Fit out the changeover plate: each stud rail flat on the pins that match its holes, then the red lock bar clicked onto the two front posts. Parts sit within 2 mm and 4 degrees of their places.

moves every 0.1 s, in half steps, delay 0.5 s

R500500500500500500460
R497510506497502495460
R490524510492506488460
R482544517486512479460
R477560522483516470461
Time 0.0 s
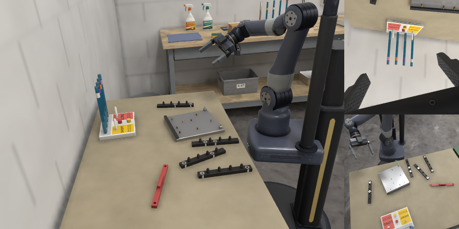C527 R535602597416549476542531415110e618550538

R470578527481520464500
R464592528482526458500
R458600528484530456500
R454604528490532457500
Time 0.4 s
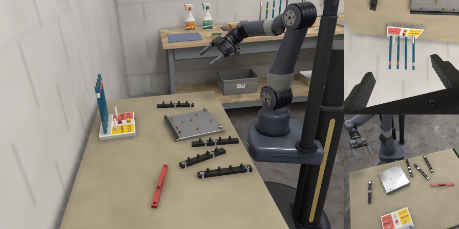C527 R533609599421557477540519410078e617549541

R446606526496534458500
R439600519503534464500
R437586510507530475500
R438568502509524483500
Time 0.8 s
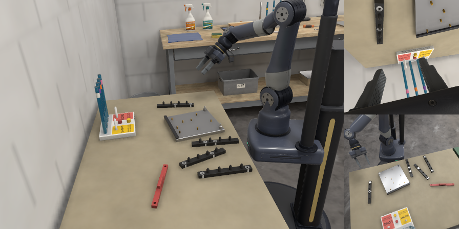C527 R526626605435574481527499404052e610547555

R449554498508518489500
R466546497505512495500
R482532498504506499500
R494512499
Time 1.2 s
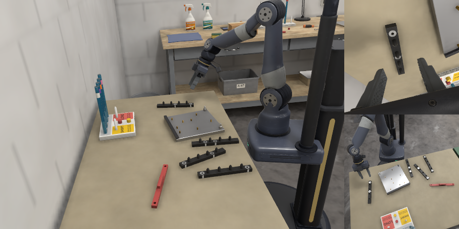C527 R513648609454589495502495400052e594549568

hold
hold
hold
hold
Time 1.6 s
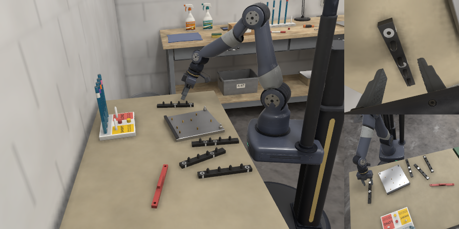C527 R505659609459591504492500400052e584552572

hold
R502498500
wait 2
R498502502
R485512503
R471522504
R460534506
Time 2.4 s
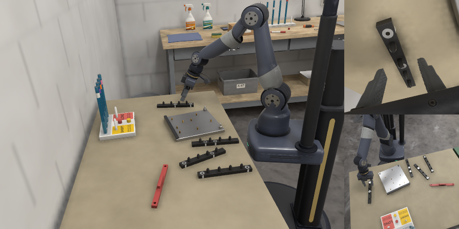C527 R505659609459591504492500400052e584552572

R458540508500500500500
R471538504
R487530502500500500500
R496518501
hold
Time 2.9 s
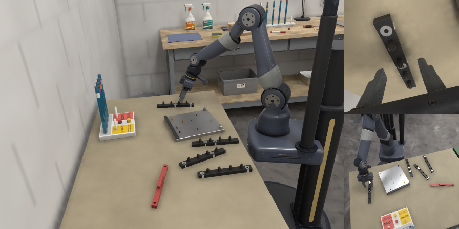C527 R499663610459591504492500400052e578555575

hold
R502498500500500500460
R502498500500500500460
R502498500500500500460
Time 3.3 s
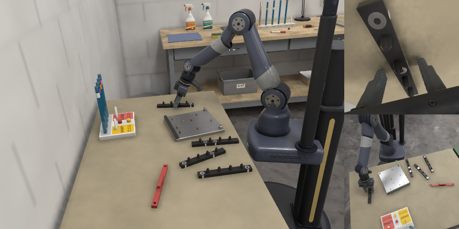C527 R495670610459591503492500400052e571559578

R502500498500500500462
hold
hold
hold
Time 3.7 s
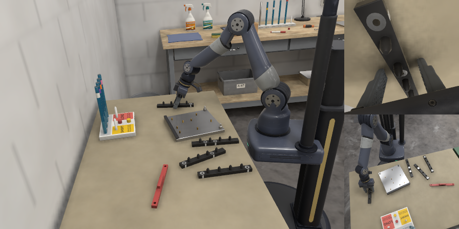C527 R494670610459591503492500400043e571559578

hold
R502476500
R502450498500498500500
R504428489500488500500
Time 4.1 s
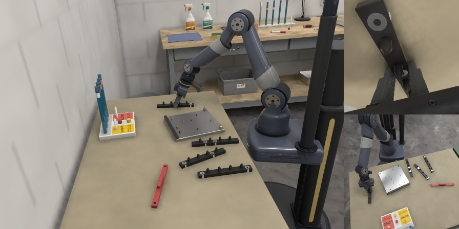C527 R495670610459591503492500400023e571559578

R507428475500476500500
R509442465500462502500
R510464461500450500500
R510478461500444500500
R512486460500442500500
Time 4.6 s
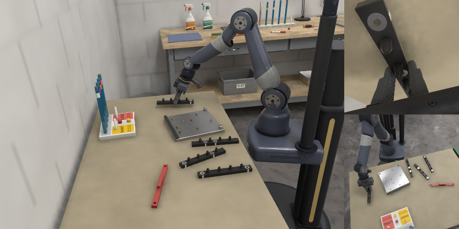C527 R495661609460591502496500400023e576556575

R514490458500442502500
R514492458500442500500
R514496458500444500500
R514498458498442500500
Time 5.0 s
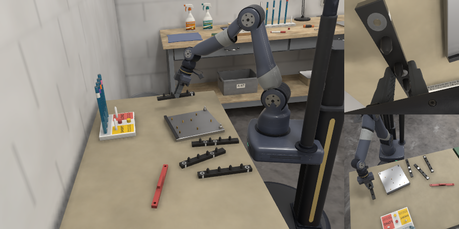C527 R497652600462591486535500406023e581553572

R516498460500442500500
R516500460500442500500
R516500458500444500500
R516498460500442500500
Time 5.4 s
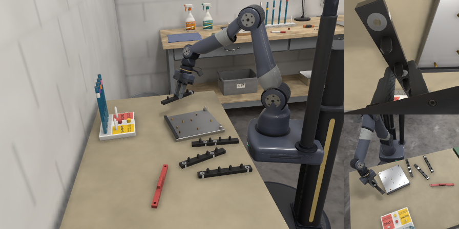C527 R500651591471591471572500430023e580554572

R518498461500444500500
R518500461500442500500
R518500463500442500500
R517498465500444500500
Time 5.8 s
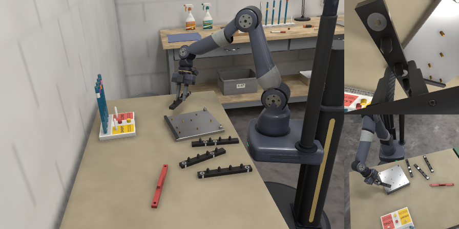C527 R503651582487591462595500467023e577555572

R518498463500444500500
R518500463500444500500
R517500465500444500500
R517498467500442500500
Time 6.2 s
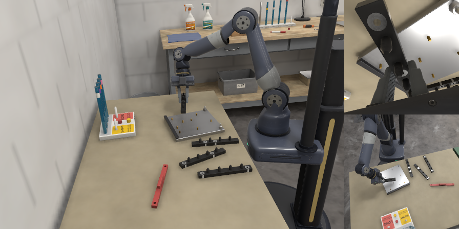C527 R506651575502591460600500505023e573556570

R517498467500442500500
R517498467500442500500
R517498467500442500500
R514498468500444500500
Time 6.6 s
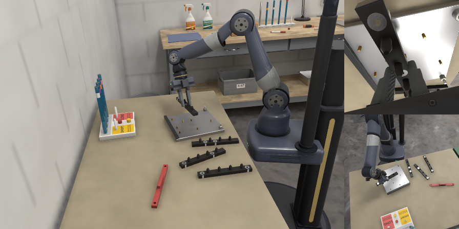C527 R510651567519591464588500547023e570557567

R514500468500444500500
R514500468500442500500
R514498468500442500500
R514498468500442500500
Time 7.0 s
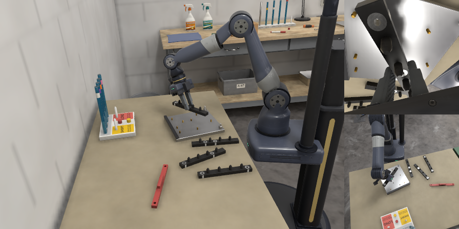C527 R513651559532591476560500580023e568558562

R515500466500444500500
R513504464500446500500
R515512454500456500500
R516520448500468500500
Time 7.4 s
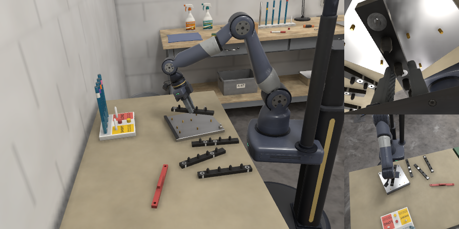C527 R516651553540591492520500598023e567558556

R512530462500484500500
R506536481
R503524494498500500500
hold
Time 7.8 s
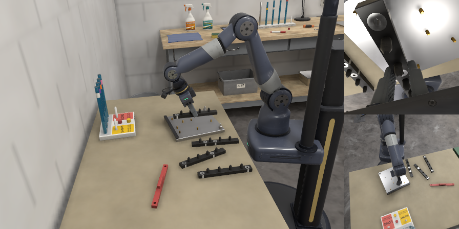C527 R519653542540591509478500598023e568558550

hold
hold
hold
hold
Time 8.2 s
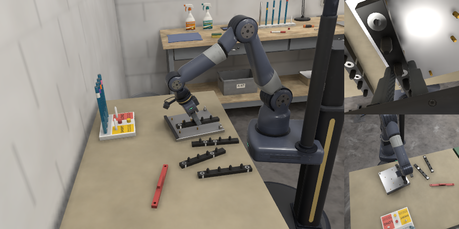C527 R520659538540591511473500596023e566559546

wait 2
R502500502
R501504504
R500508508502500500500
R498508508
R498508508502500498500
R498508508
R499510504
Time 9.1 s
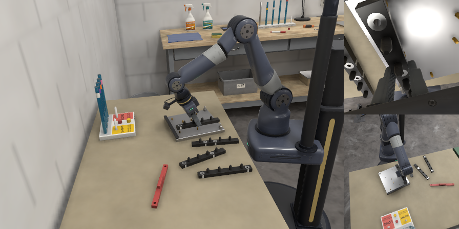C527 R520659539540591511474500596023e565559547

R502510502
R502510500
R502510500
R502510502
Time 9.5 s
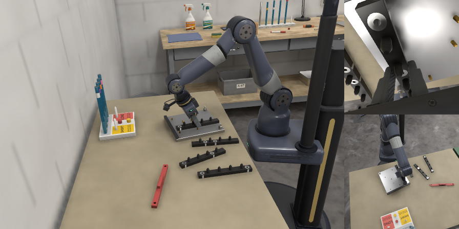C527 R519661540540591512474499596023e564560546

R502510502
R502510502
R502508502
R502504502
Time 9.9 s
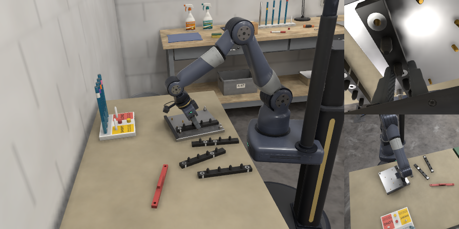C527 R519664540540591512474499596023e562561546

hold
hold
R500498502
hold
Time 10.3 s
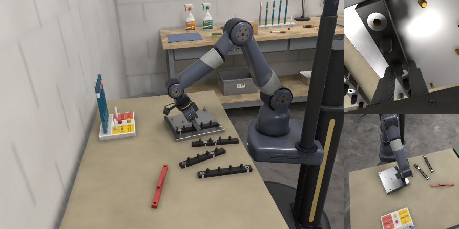C527 R519666540540591512474499596023e561562546

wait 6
R502498502500500500510
hold
hold
R502500500
hold
R502484500
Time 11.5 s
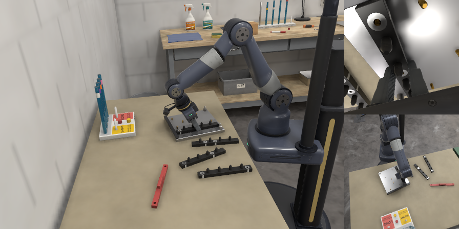C527 R519666540540591512474499596028e561562546

R502462500500500502519
R507442487499500504500
R514430470499502506500
R524440440495504517500
R532464410492504529500
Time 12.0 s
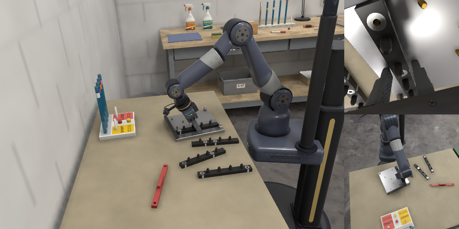C527 R519665540541591512474499596033e562561546

R535484393491506535500
R536498391489508537500
R536502389488508538500
R536502391490508539500
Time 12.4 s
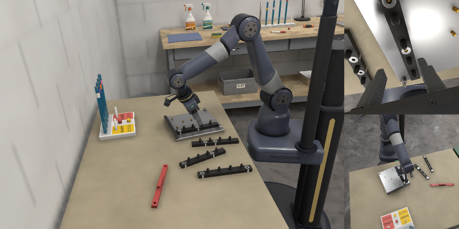C527 R522651530531595509476499597052e573556546

R536504387490508539500
R538504387490508539500
R535504393490506539500
R535506393492506539500
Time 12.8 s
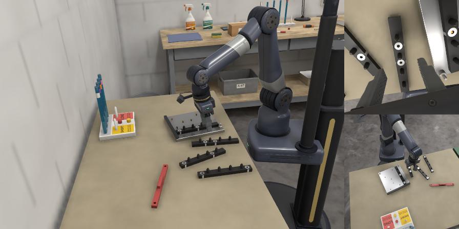C527 R530651506504600502481498598052e589551544

R529516402494506531500
R524526417495504524500
R516534440495502513500
R505538466
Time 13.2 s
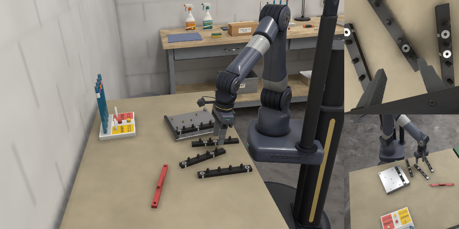C527 R537651482474597497486499599052e596550541

R498530487
R501514496500500500500
hold
hold
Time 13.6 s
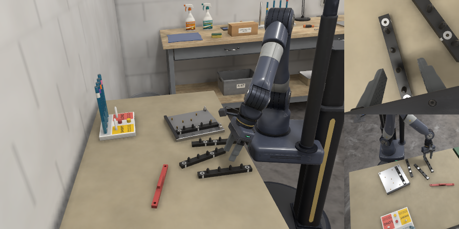C527 R541657466460591496489500599052e596552530

hold
hold
R499498504
hold
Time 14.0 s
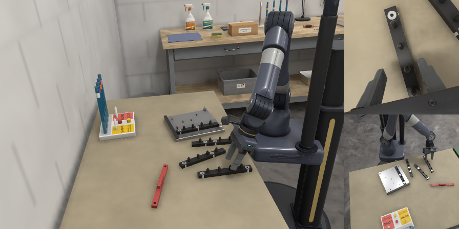C527 R541660465460591496489500599052e595554526

hold
R489510504
R478522506
R475530505
R478532506500498500500
R487530504
R495524503
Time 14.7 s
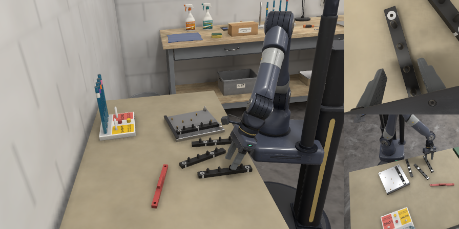C527 R540661465460591496489500599052e594554526

R500514502
hold
hold
R502498502500500500460
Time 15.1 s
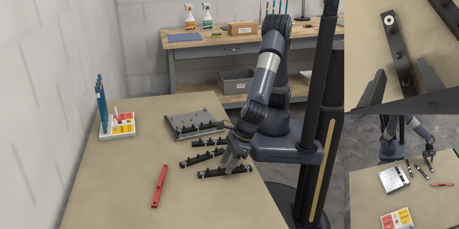C527 R536667466460592496488500599052e590556522

R500498502500500500460
R500498502500500500460
R500498502498500500460
hold
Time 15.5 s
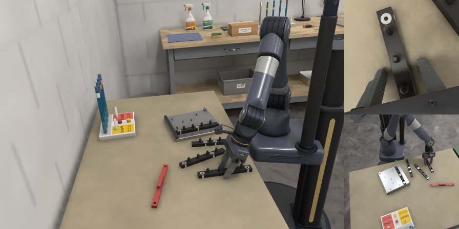C527 R536670466460592496488500599052e589557521

hold
hold
hold
R502476500
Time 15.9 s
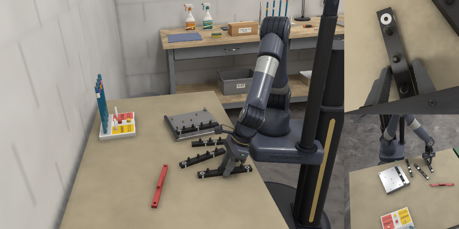C527 R536670466460592496488500599027e589557521

R502450502
R498428512
R492420529
R486428562502498500500
R478450591502494500500
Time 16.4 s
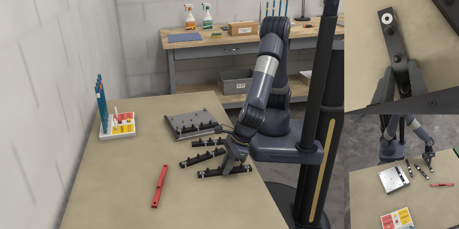C527 R536669466460592495488500599023e590556522

R473470609500494500500
R471488615500494500500
R471498617502494500500
R471498617502494500500
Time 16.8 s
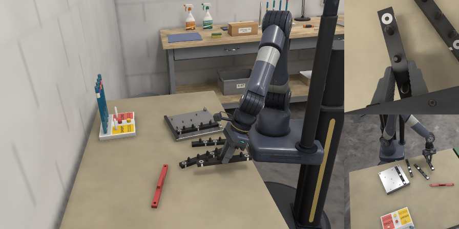C527 R535654470460592495488500599023e596551534

R471498617502496500500
R471498619502496500500
R470498621504494501500
R471500619504494501500
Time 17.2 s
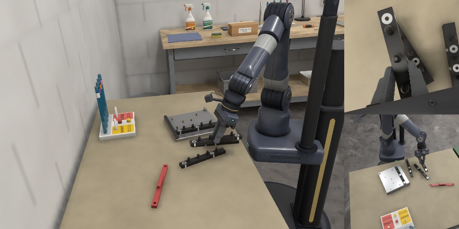C527 R529649494461592493483500598023e602548549

R471502617502496500500
R472510613502496500500
R475526595
R482542572502498500500
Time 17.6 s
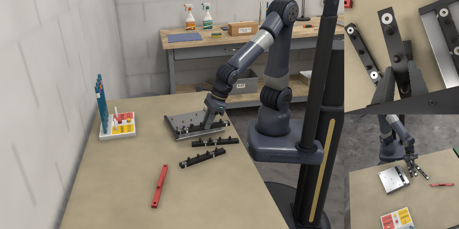C527 R523649519462592492478500598023e609547555

R490548543
R495544517
R499526504
hold
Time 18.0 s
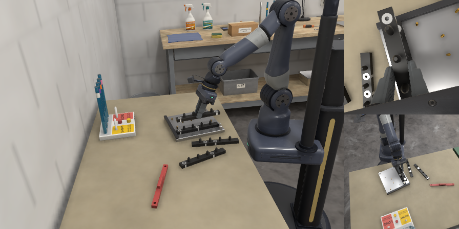C527 R517652545462592491474499597023e607547556

hold
hold
hold
hold
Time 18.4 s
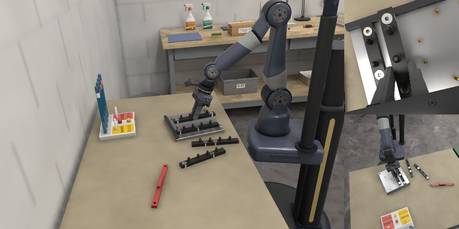C527 R516660551462592491473498596023e599548556

R500500500
R500500498
hold
hold
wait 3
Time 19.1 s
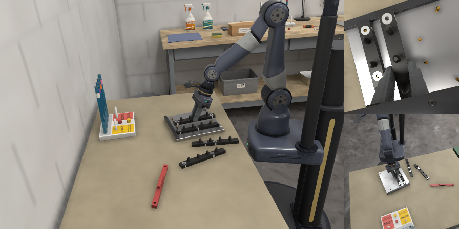C527 R516660550462592491474498596023e598548556

hold
R500502500
R498506500
R498508500498500500500
R500510500
R502510500
R502510500
R502510500
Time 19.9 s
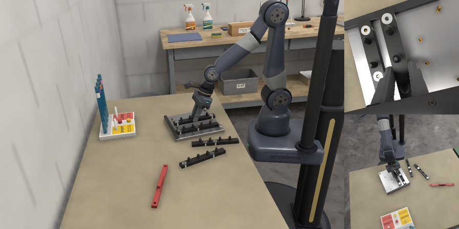C527 R515661550462592491474498596023e598548556

R502512502
R500510502
R500508502
R502506502
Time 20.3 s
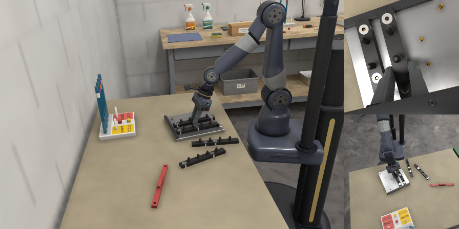C527 R515663550462592490473499596023e596548556

R502504502500502500500
hold
hold
R500498500500500500500
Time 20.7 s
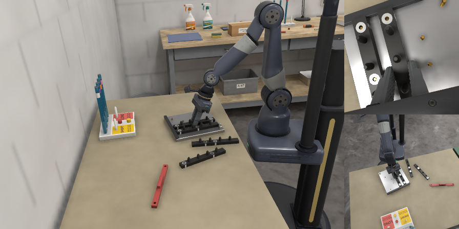C527 R515666550462592490473499596023e593549556

hold
hold
R502500502
R502500502500500500510
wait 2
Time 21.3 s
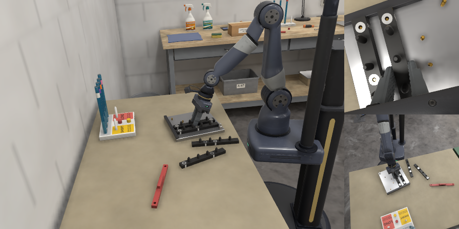C527 R515666550462592490473499596023e593549556

hold
R500498500
R500482500
R502460500500500500519
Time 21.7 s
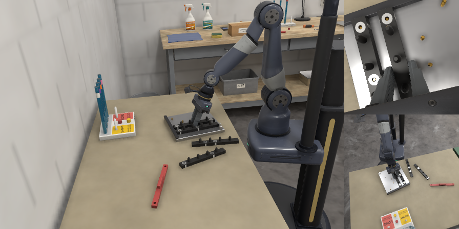C527 R515666550462592490473499596033e593549556

R510442490500502500500
R519432475500506500500
R532444453500510498500
R546462434500514498500
R551484426498516498500
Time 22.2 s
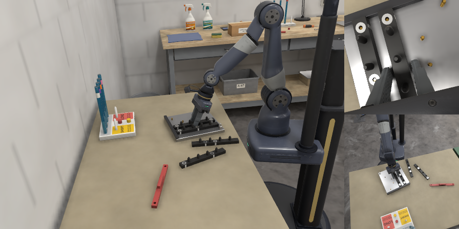C527 R515662550462592490473499596033e597548556

R553496425498516498500
R553508427498514498500
R552512425498514498500
R546522434498514498500
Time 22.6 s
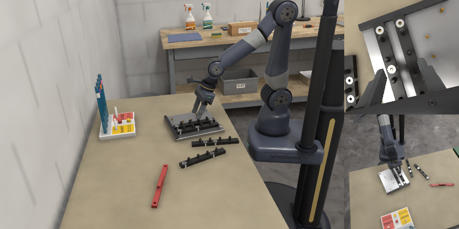C527 R520651543462592493479499598052e611547556

R538532440498512498500
R527538456
R513540474498502498500
R504528491
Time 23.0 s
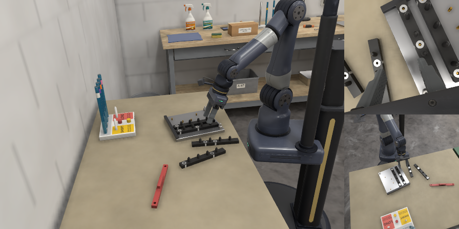C527 R533651524462592498492499600052e615548559

hold
R502502502
hold
hold
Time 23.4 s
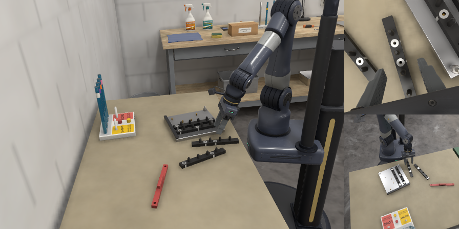C527 R538657515462593500498499600052e608547555

hold
R487520504498498502500
R476540506498496502500
R479546504
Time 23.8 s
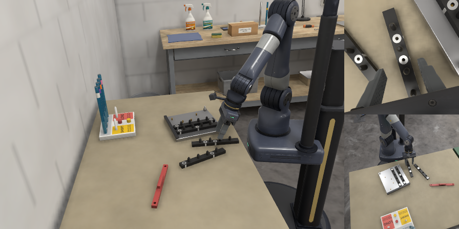C527 R538660514463593500498499600052e607547554

R489540502
R497524504
hold
hold
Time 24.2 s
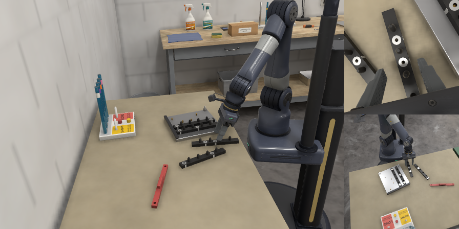C527 R536664515463593498496500600052e603548551

R500498500500500500460
R500498500500500500460
R500498502500500500460
R502500502500500500460
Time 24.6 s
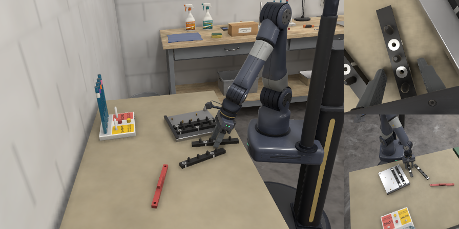C527 R534670515463593498496500600052e597549547

R502500502500500500466
hold
hold
hold
R500478500
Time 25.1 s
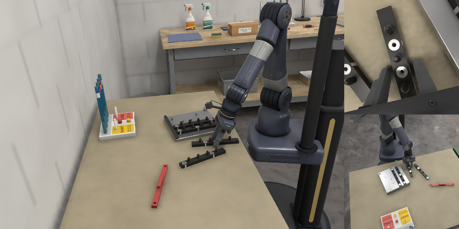C527 R534670515463593498496500600029e598549547

R500454502
R496434509500498500500
R490424520500496500500
R479428543500492500500
R466444567500490500500
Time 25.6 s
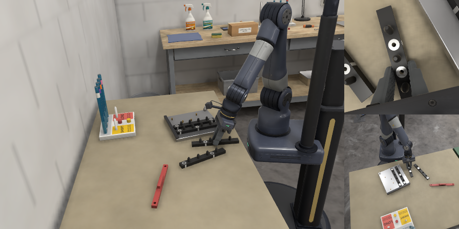C527 R534670515463593498496500600023e599548548

R459468582502488500500
R456484589502488502500
R456496591502488502500
R456500591502486500500
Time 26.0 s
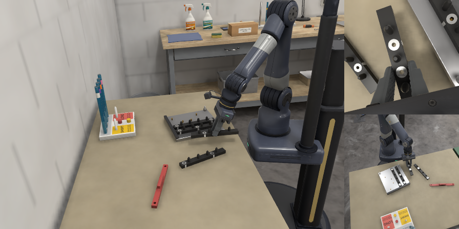C527 R532654520463593497493500600023e611547556

R453506595504486501500
R455514593504488501500
R464528579502492500500
R472542558502496500500
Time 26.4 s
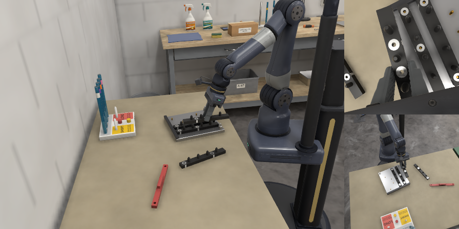C527 R524649535463593493485501599023e613547557

R486548532
R495544513
R502524502
hold
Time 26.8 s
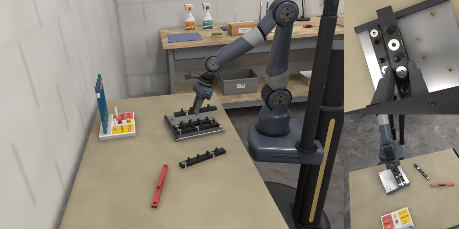C527 R514652557464593490474500597023e603548556

hold
hold
hold
hold
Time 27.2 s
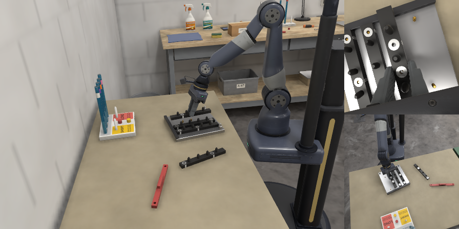C527 R512660561464593491474500597023e594549558

R500502500
R502506500
R504510501
R504510501
R502510500
R500510500
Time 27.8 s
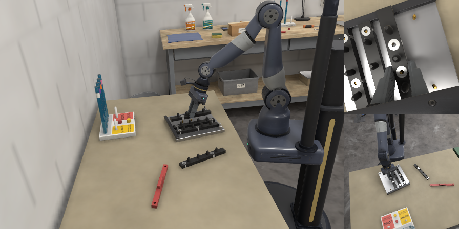C527 R512661561464593491474499597023e594549558

R500510502
R502510502
R502510500
R502508500
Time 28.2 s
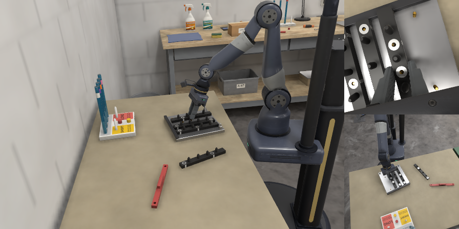C527 R513663561464593491474499597023e593549558

R500506500
R500504502
hold
hold
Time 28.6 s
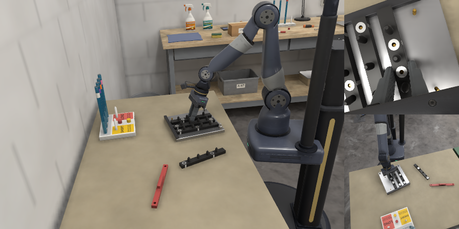C527 R513666561464593491474499597023e591549558

R500500500
hold
hold
hold
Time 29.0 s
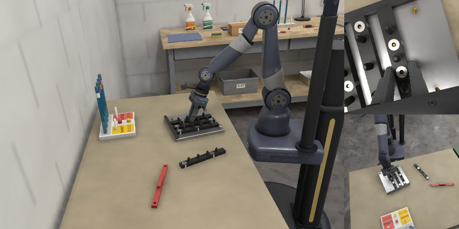C527 R513666561464593490474500597023e590549558

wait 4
R500500500500500500510
hold
hold
hold
R502496502
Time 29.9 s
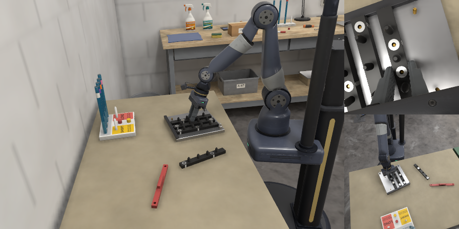C527 R513666560464593491474500597023e590549558

R502480502
R502458500500500500519
R503438482500498500500
R508430459
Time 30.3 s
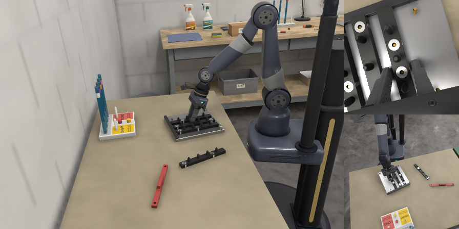C527 R512666560464593491474500597033e590550558

R513444425500494502500
R516466397498492502500
R521490384498490500500
R522500378498490500500
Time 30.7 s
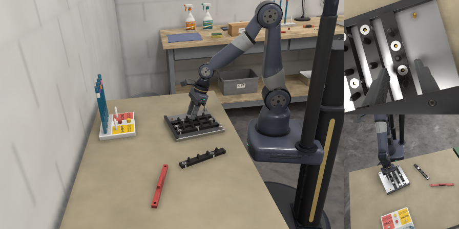C527 R513656558464593491473499596052e597548557

R522504378498490502500
R520504378498490502500
R520508378498490502500
R520512378498490502500
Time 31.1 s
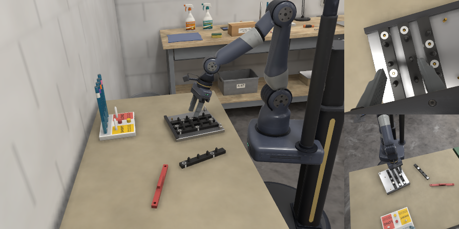C527 R516650539464593489469499595052e605547555

R518520389496490499500
R512530407496492499500
R506538436
R501542462
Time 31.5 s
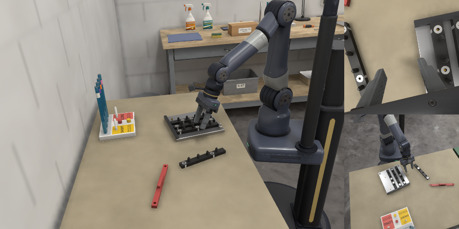C527 R520651510463592486461499592052e602548552

R499530484
hold
hold
hold
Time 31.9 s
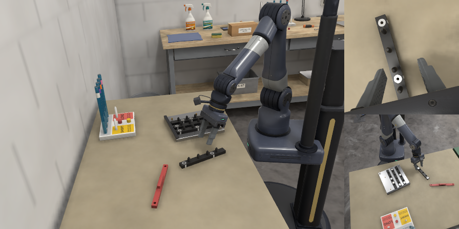C527 R522656493464592484458499591052e594549544

R500500502
hold
hold
hold
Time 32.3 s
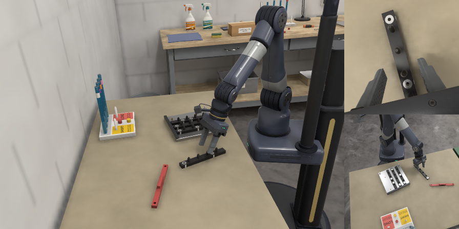C527 R522660490464592483457500590052e592550541

R499500504
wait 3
R493518495
R486536489
R487542491
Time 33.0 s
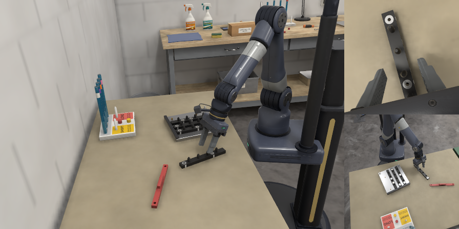C527 R522661491464592483457500590052e591551541

R494536497500500502500
R498522502
hold
hold
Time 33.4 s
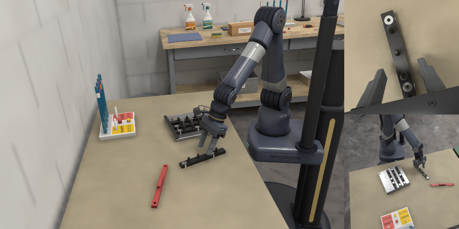C527 R520666489464592483457500590052e588552538

R502498500500500500460
R502498500500500500460
R502498502500500500460
R502500502500500500462
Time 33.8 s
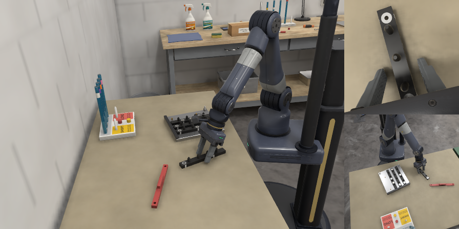C527 R519670489464592483457500590052e584554535

hold
hold
R500500502
hold
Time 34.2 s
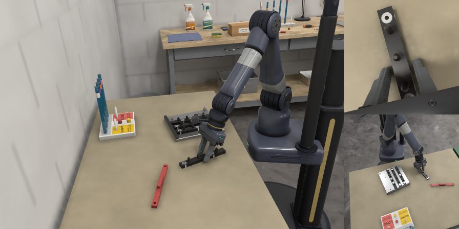C527 R519670489464592483457500590025e584553535

hold
R502474502
R501446504
R498420518
R494414540500502500500
R489428575500504500500
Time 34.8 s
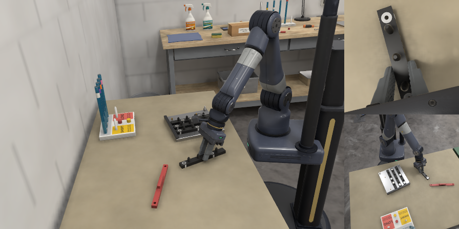C527 R519670489464592483457500590023e584553535

R487456606500508500500
R486478624500510500500
R484492631502508500500
R482500631502508500500
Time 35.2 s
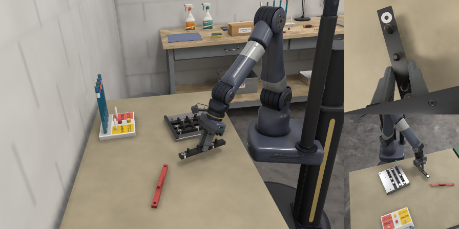C527 R519655493464592483458500591023e593550543

R482500631502510500500
R484500631502510500500
R484500633502510500500
R484502633502510500500
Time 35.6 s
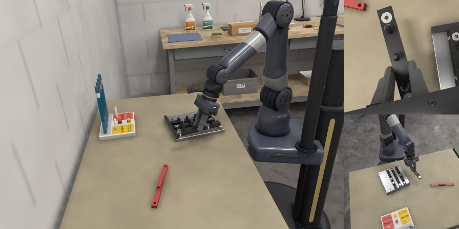C527 R516649518463592485463500593023e602548553

R483508627502508500500
R487526609502506500500
R489542588502504500500
R494550552
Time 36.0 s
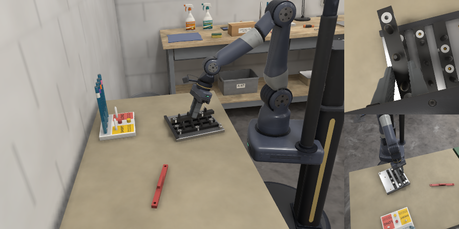C527 R513649546462592487469500595023e604548556

R498548522502502500500
R501528506
hold
R502500500
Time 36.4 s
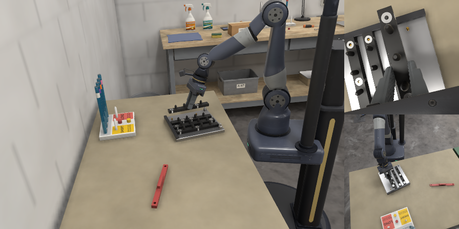C527 R510654569462592489473500596023e597548559

hold
hold
hold
hold
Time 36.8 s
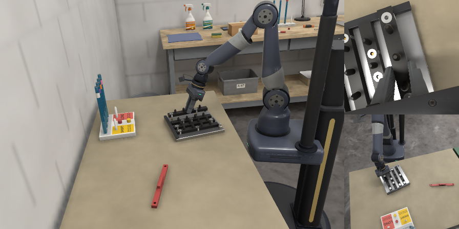C527 R510661571462592490473500596023e592549561

hold
hold
hold
R500498498
hold
R502498500
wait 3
R502504500
R502508500
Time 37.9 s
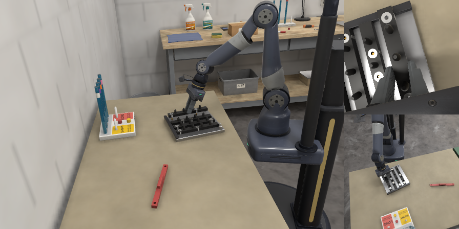C527 R510660571462592490473500596023e592549561

R502510500
R502510502
R502512502
R502512500
R500510500
R500510500
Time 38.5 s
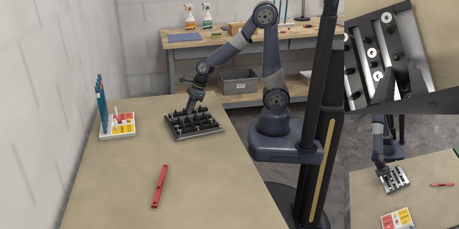C527 R510662571462592490473500596023e591549561

R502508500
R502506500
R500504502
hold
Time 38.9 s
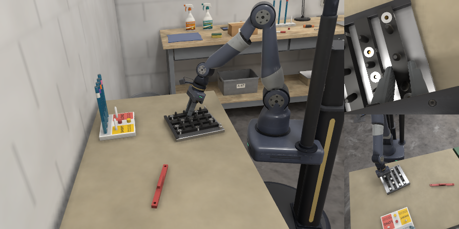C527 R510664571462592490473500596023e589550562

hold
R500500500
hold
hold
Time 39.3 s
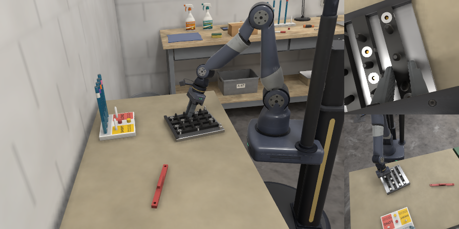C527 R510666571462592490473500596023e588550562

hold
hold
hold
hold
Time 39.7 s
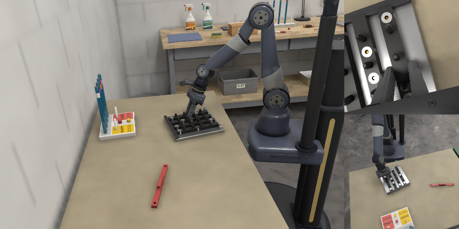C527 R510666571462592490474500596023e588550562

hold
R500500500500500500510
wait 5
R502494502
R502474502
R501452496500500500509
R495434475500498500500
R486428448500492500500
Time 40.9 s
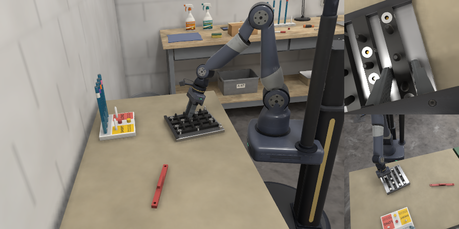C527 R510666571462592490473500596033e588550562

R476448414500478502500
R467472388498468502500
R465490379498462502500
R463498375498460502500
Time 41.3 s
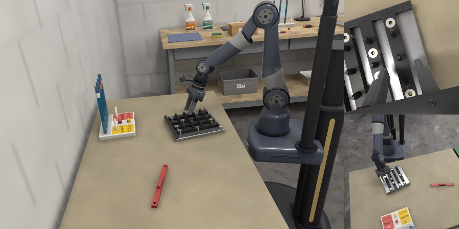C527 R509657569462592490473499596042e595549559

R466502373498460502500
R466504373498460502500
R467502377498460502500
R467502375496460501500
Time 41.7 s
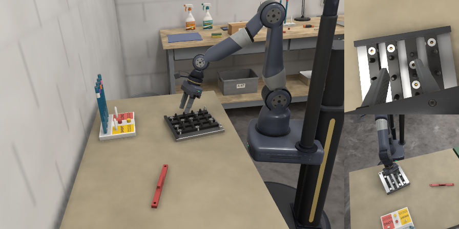C527 R502649544464591480450499587042e594549556

R465502375496460501500
R465502375496460501500
R467502375498460502500
R469502378498460502500
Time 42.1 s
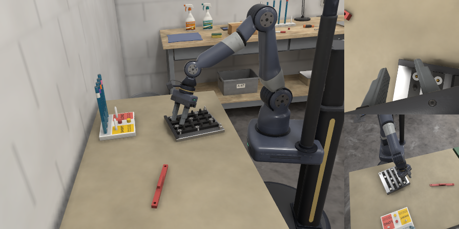C527 R495649520470591472430499571042e583552550

R469504378496460501500
R469508378496460501500
R472518393496470501500
R475530409496480501500
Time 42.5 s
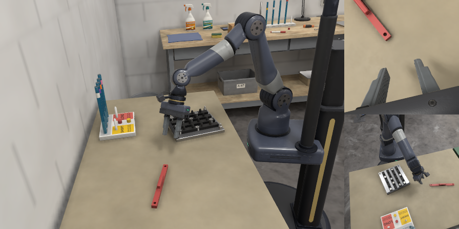C527 R487650493480591463412500547042e569558541

R483536440498490502500
R491538464
R497524485
hold
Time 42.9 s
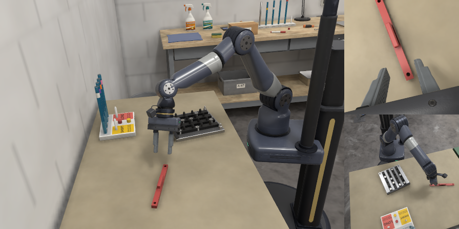C527 R480652467491590457402500522042e556570528

R502498502
hold
hold
hold
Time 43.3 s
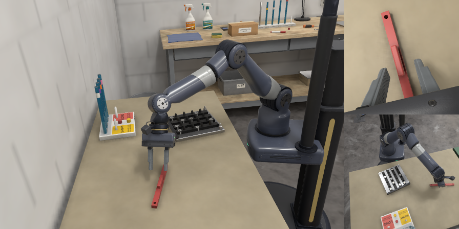C527 R477659457492590456402500518042e551577522

hold
R504496503
hold
R502498502
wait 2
R505512487500498500500
R509528473498496500500
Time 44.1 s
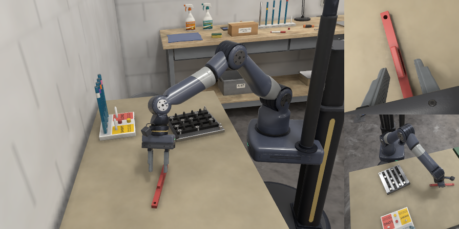C527 R477659458492589456402500518042e551577522

R509536475
R504532489
R503518496
R502506500
hold
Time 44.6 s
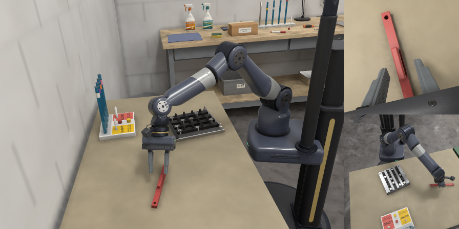C527 R478662455493589456401500516042e550579521

R502498502500500500460
R502498502500500500460
R502498500500500500460
hold
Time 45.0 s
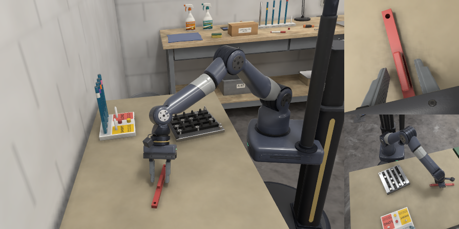C527 R478667453493589455401500516042e549581519

hold
hold
hold
hold
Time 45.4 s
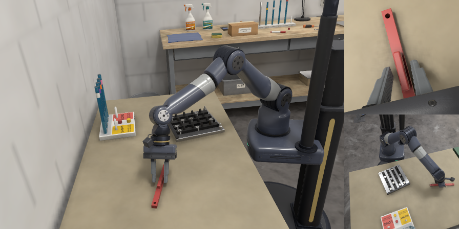C527 R478667453493589455401501516017e549581519

R502472502
R503444505
R509422514
R519414530500498500500
R535424562500492500500
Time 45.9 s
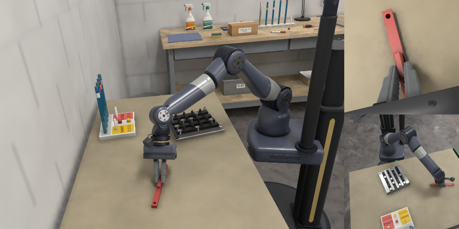C527 R478667453493589455401500516011e549581519

R550450589500488500500
R556472607500488500500
R561488614500486500500
R563498614500486500500
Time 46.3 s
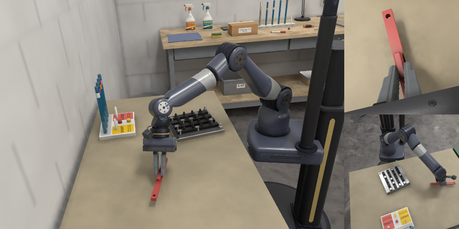C527 R479655455493589455401500516011e554574523

R563500614500486500500
R563500616502484498500
R563500616502484498500
R563500614500486500500
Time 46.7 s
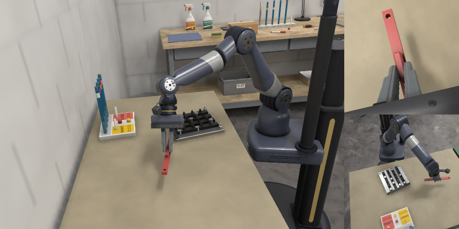C527 R490645474496589455400500508011e565561536

R562500612500486500500
R561500614502486498500
R561500614502486498500
R559500614500484500500
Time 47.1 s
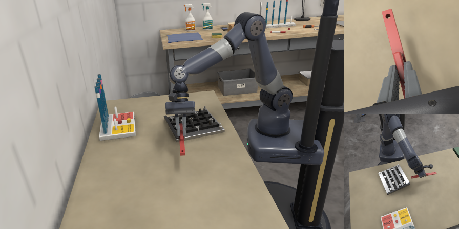C527 R504645498502589454400500497011e577554547

R561502614500484500500
R561502614502486498500
R562504612502488498500
R552514598502492498500
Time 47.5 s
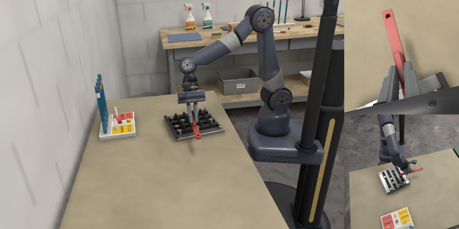C527 R519645526507589455401500486011e587550555

R545524584502494498500
R528534554
R511538527
R502528509500500500500
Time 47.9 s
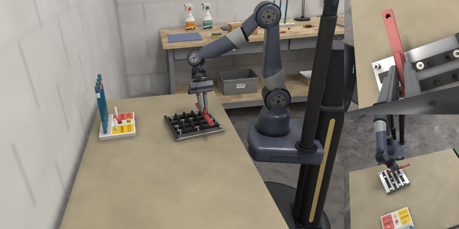C527 R530645547511589455403500477011e595549559

R502510502
hold
hold
hold
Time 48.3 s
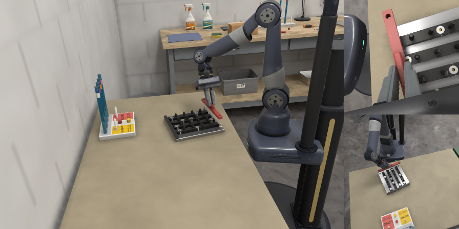C527 R539651561513589456404501473011e593549562

hold
R500500500
hold
R500500500
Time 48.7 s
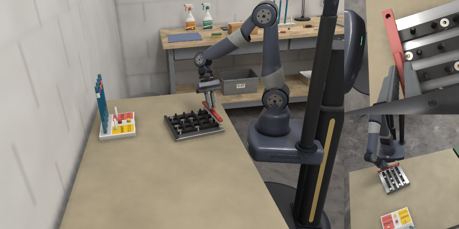C527 R539654562513589456404501473011e592549563

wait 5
R502500500
R502504498
R503508496
R502510498
R502510500
R500510500
R500510500
R502510500
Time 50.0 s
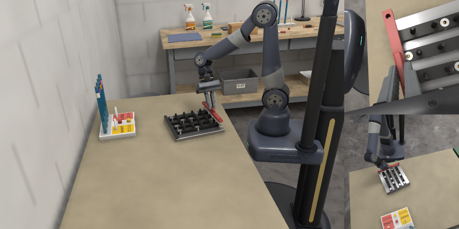C527 R539654561513589456404501473011e592549563

R500510502
R500510502
R500508500
R500506500
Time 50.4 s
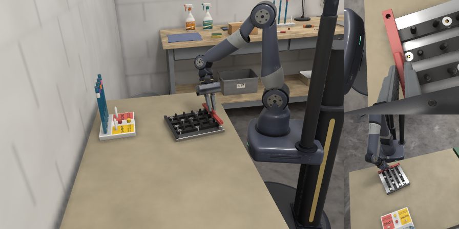C527 R539657561513589456404501473011e590550564

R502508500
R500500500
hold
hold
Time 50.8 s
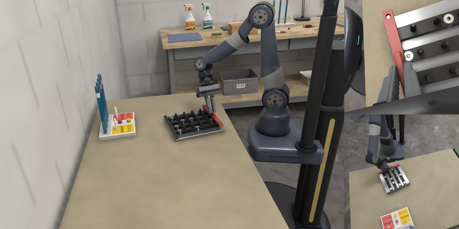C527 R539659561513589456404501473011e589550564

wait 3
R502506500
R502510500
R502516500
R502520500
R500522502
hold
R500516502
R500510502
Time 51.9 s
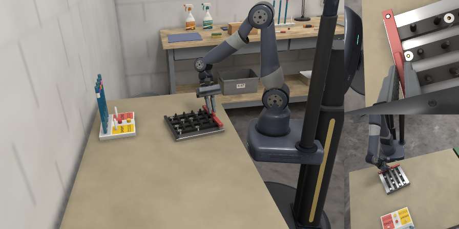C527 R539659561513589456404501473011e588550564

R500502502
R500496500
R500494502
hold
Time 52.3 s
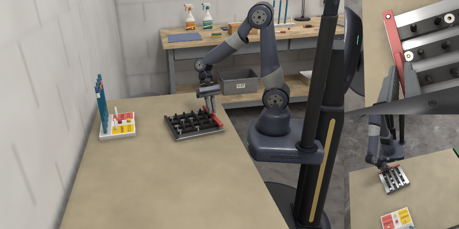C527 R539659561513588454404500473011e588550565

hold
R502498500500500500500
hold
hold
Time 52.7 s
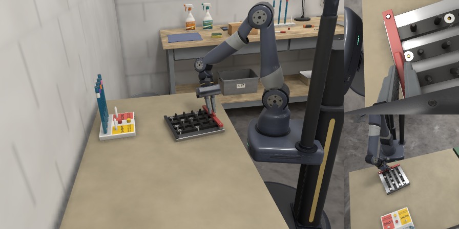C527 R539659561513588455404501473011e589550564

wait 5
R502500500500500500513
hold
hold
hold
R500494502
R502470502502500500500
R503446507502500500540
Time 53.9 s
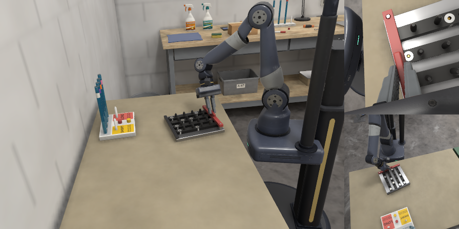C527 R539659561513588455404501473021e589550564

R507428516502500500540
R511418525500500500540
R515424527500500500534
R517432530
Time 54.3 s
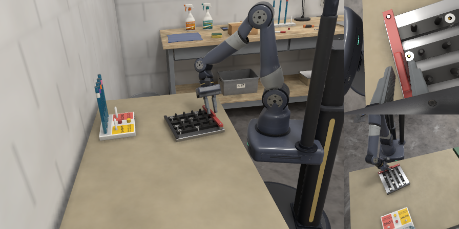C527 R539658561513588455404501473024e591550563

R515450527
R510464520
R506482511498498500500
hold
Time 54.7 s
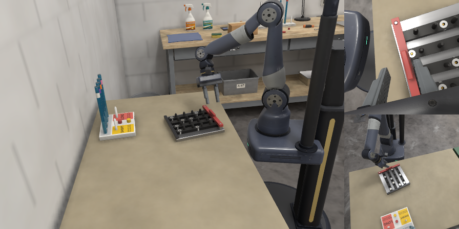C527 R541642565513589456404501474049e601548560

R500500500500500500500
hold
hold
hold
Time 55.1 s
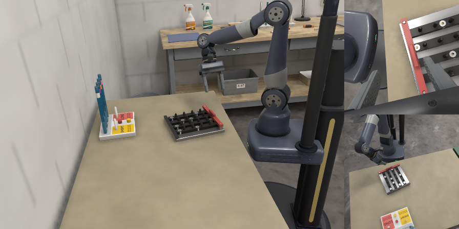C527 R543632570513589456404501474070e604548559

hold
hold
hold
hold
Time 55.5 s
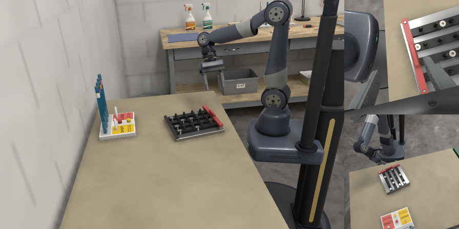C527 R544632570513589456404501473070e604548559

hold
hold
hold
hold
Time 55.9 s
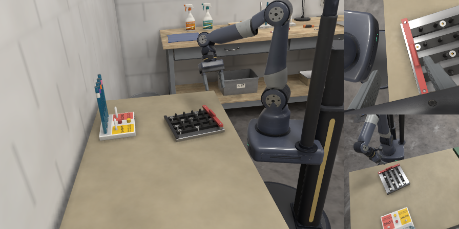C527 R544632570513589456404501473070e604548559

hold
hold
hold
hold
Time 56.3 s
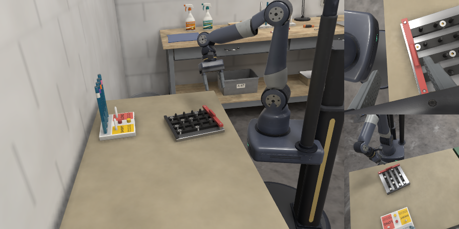C527 R544632570513589456404501473070e604548559

done
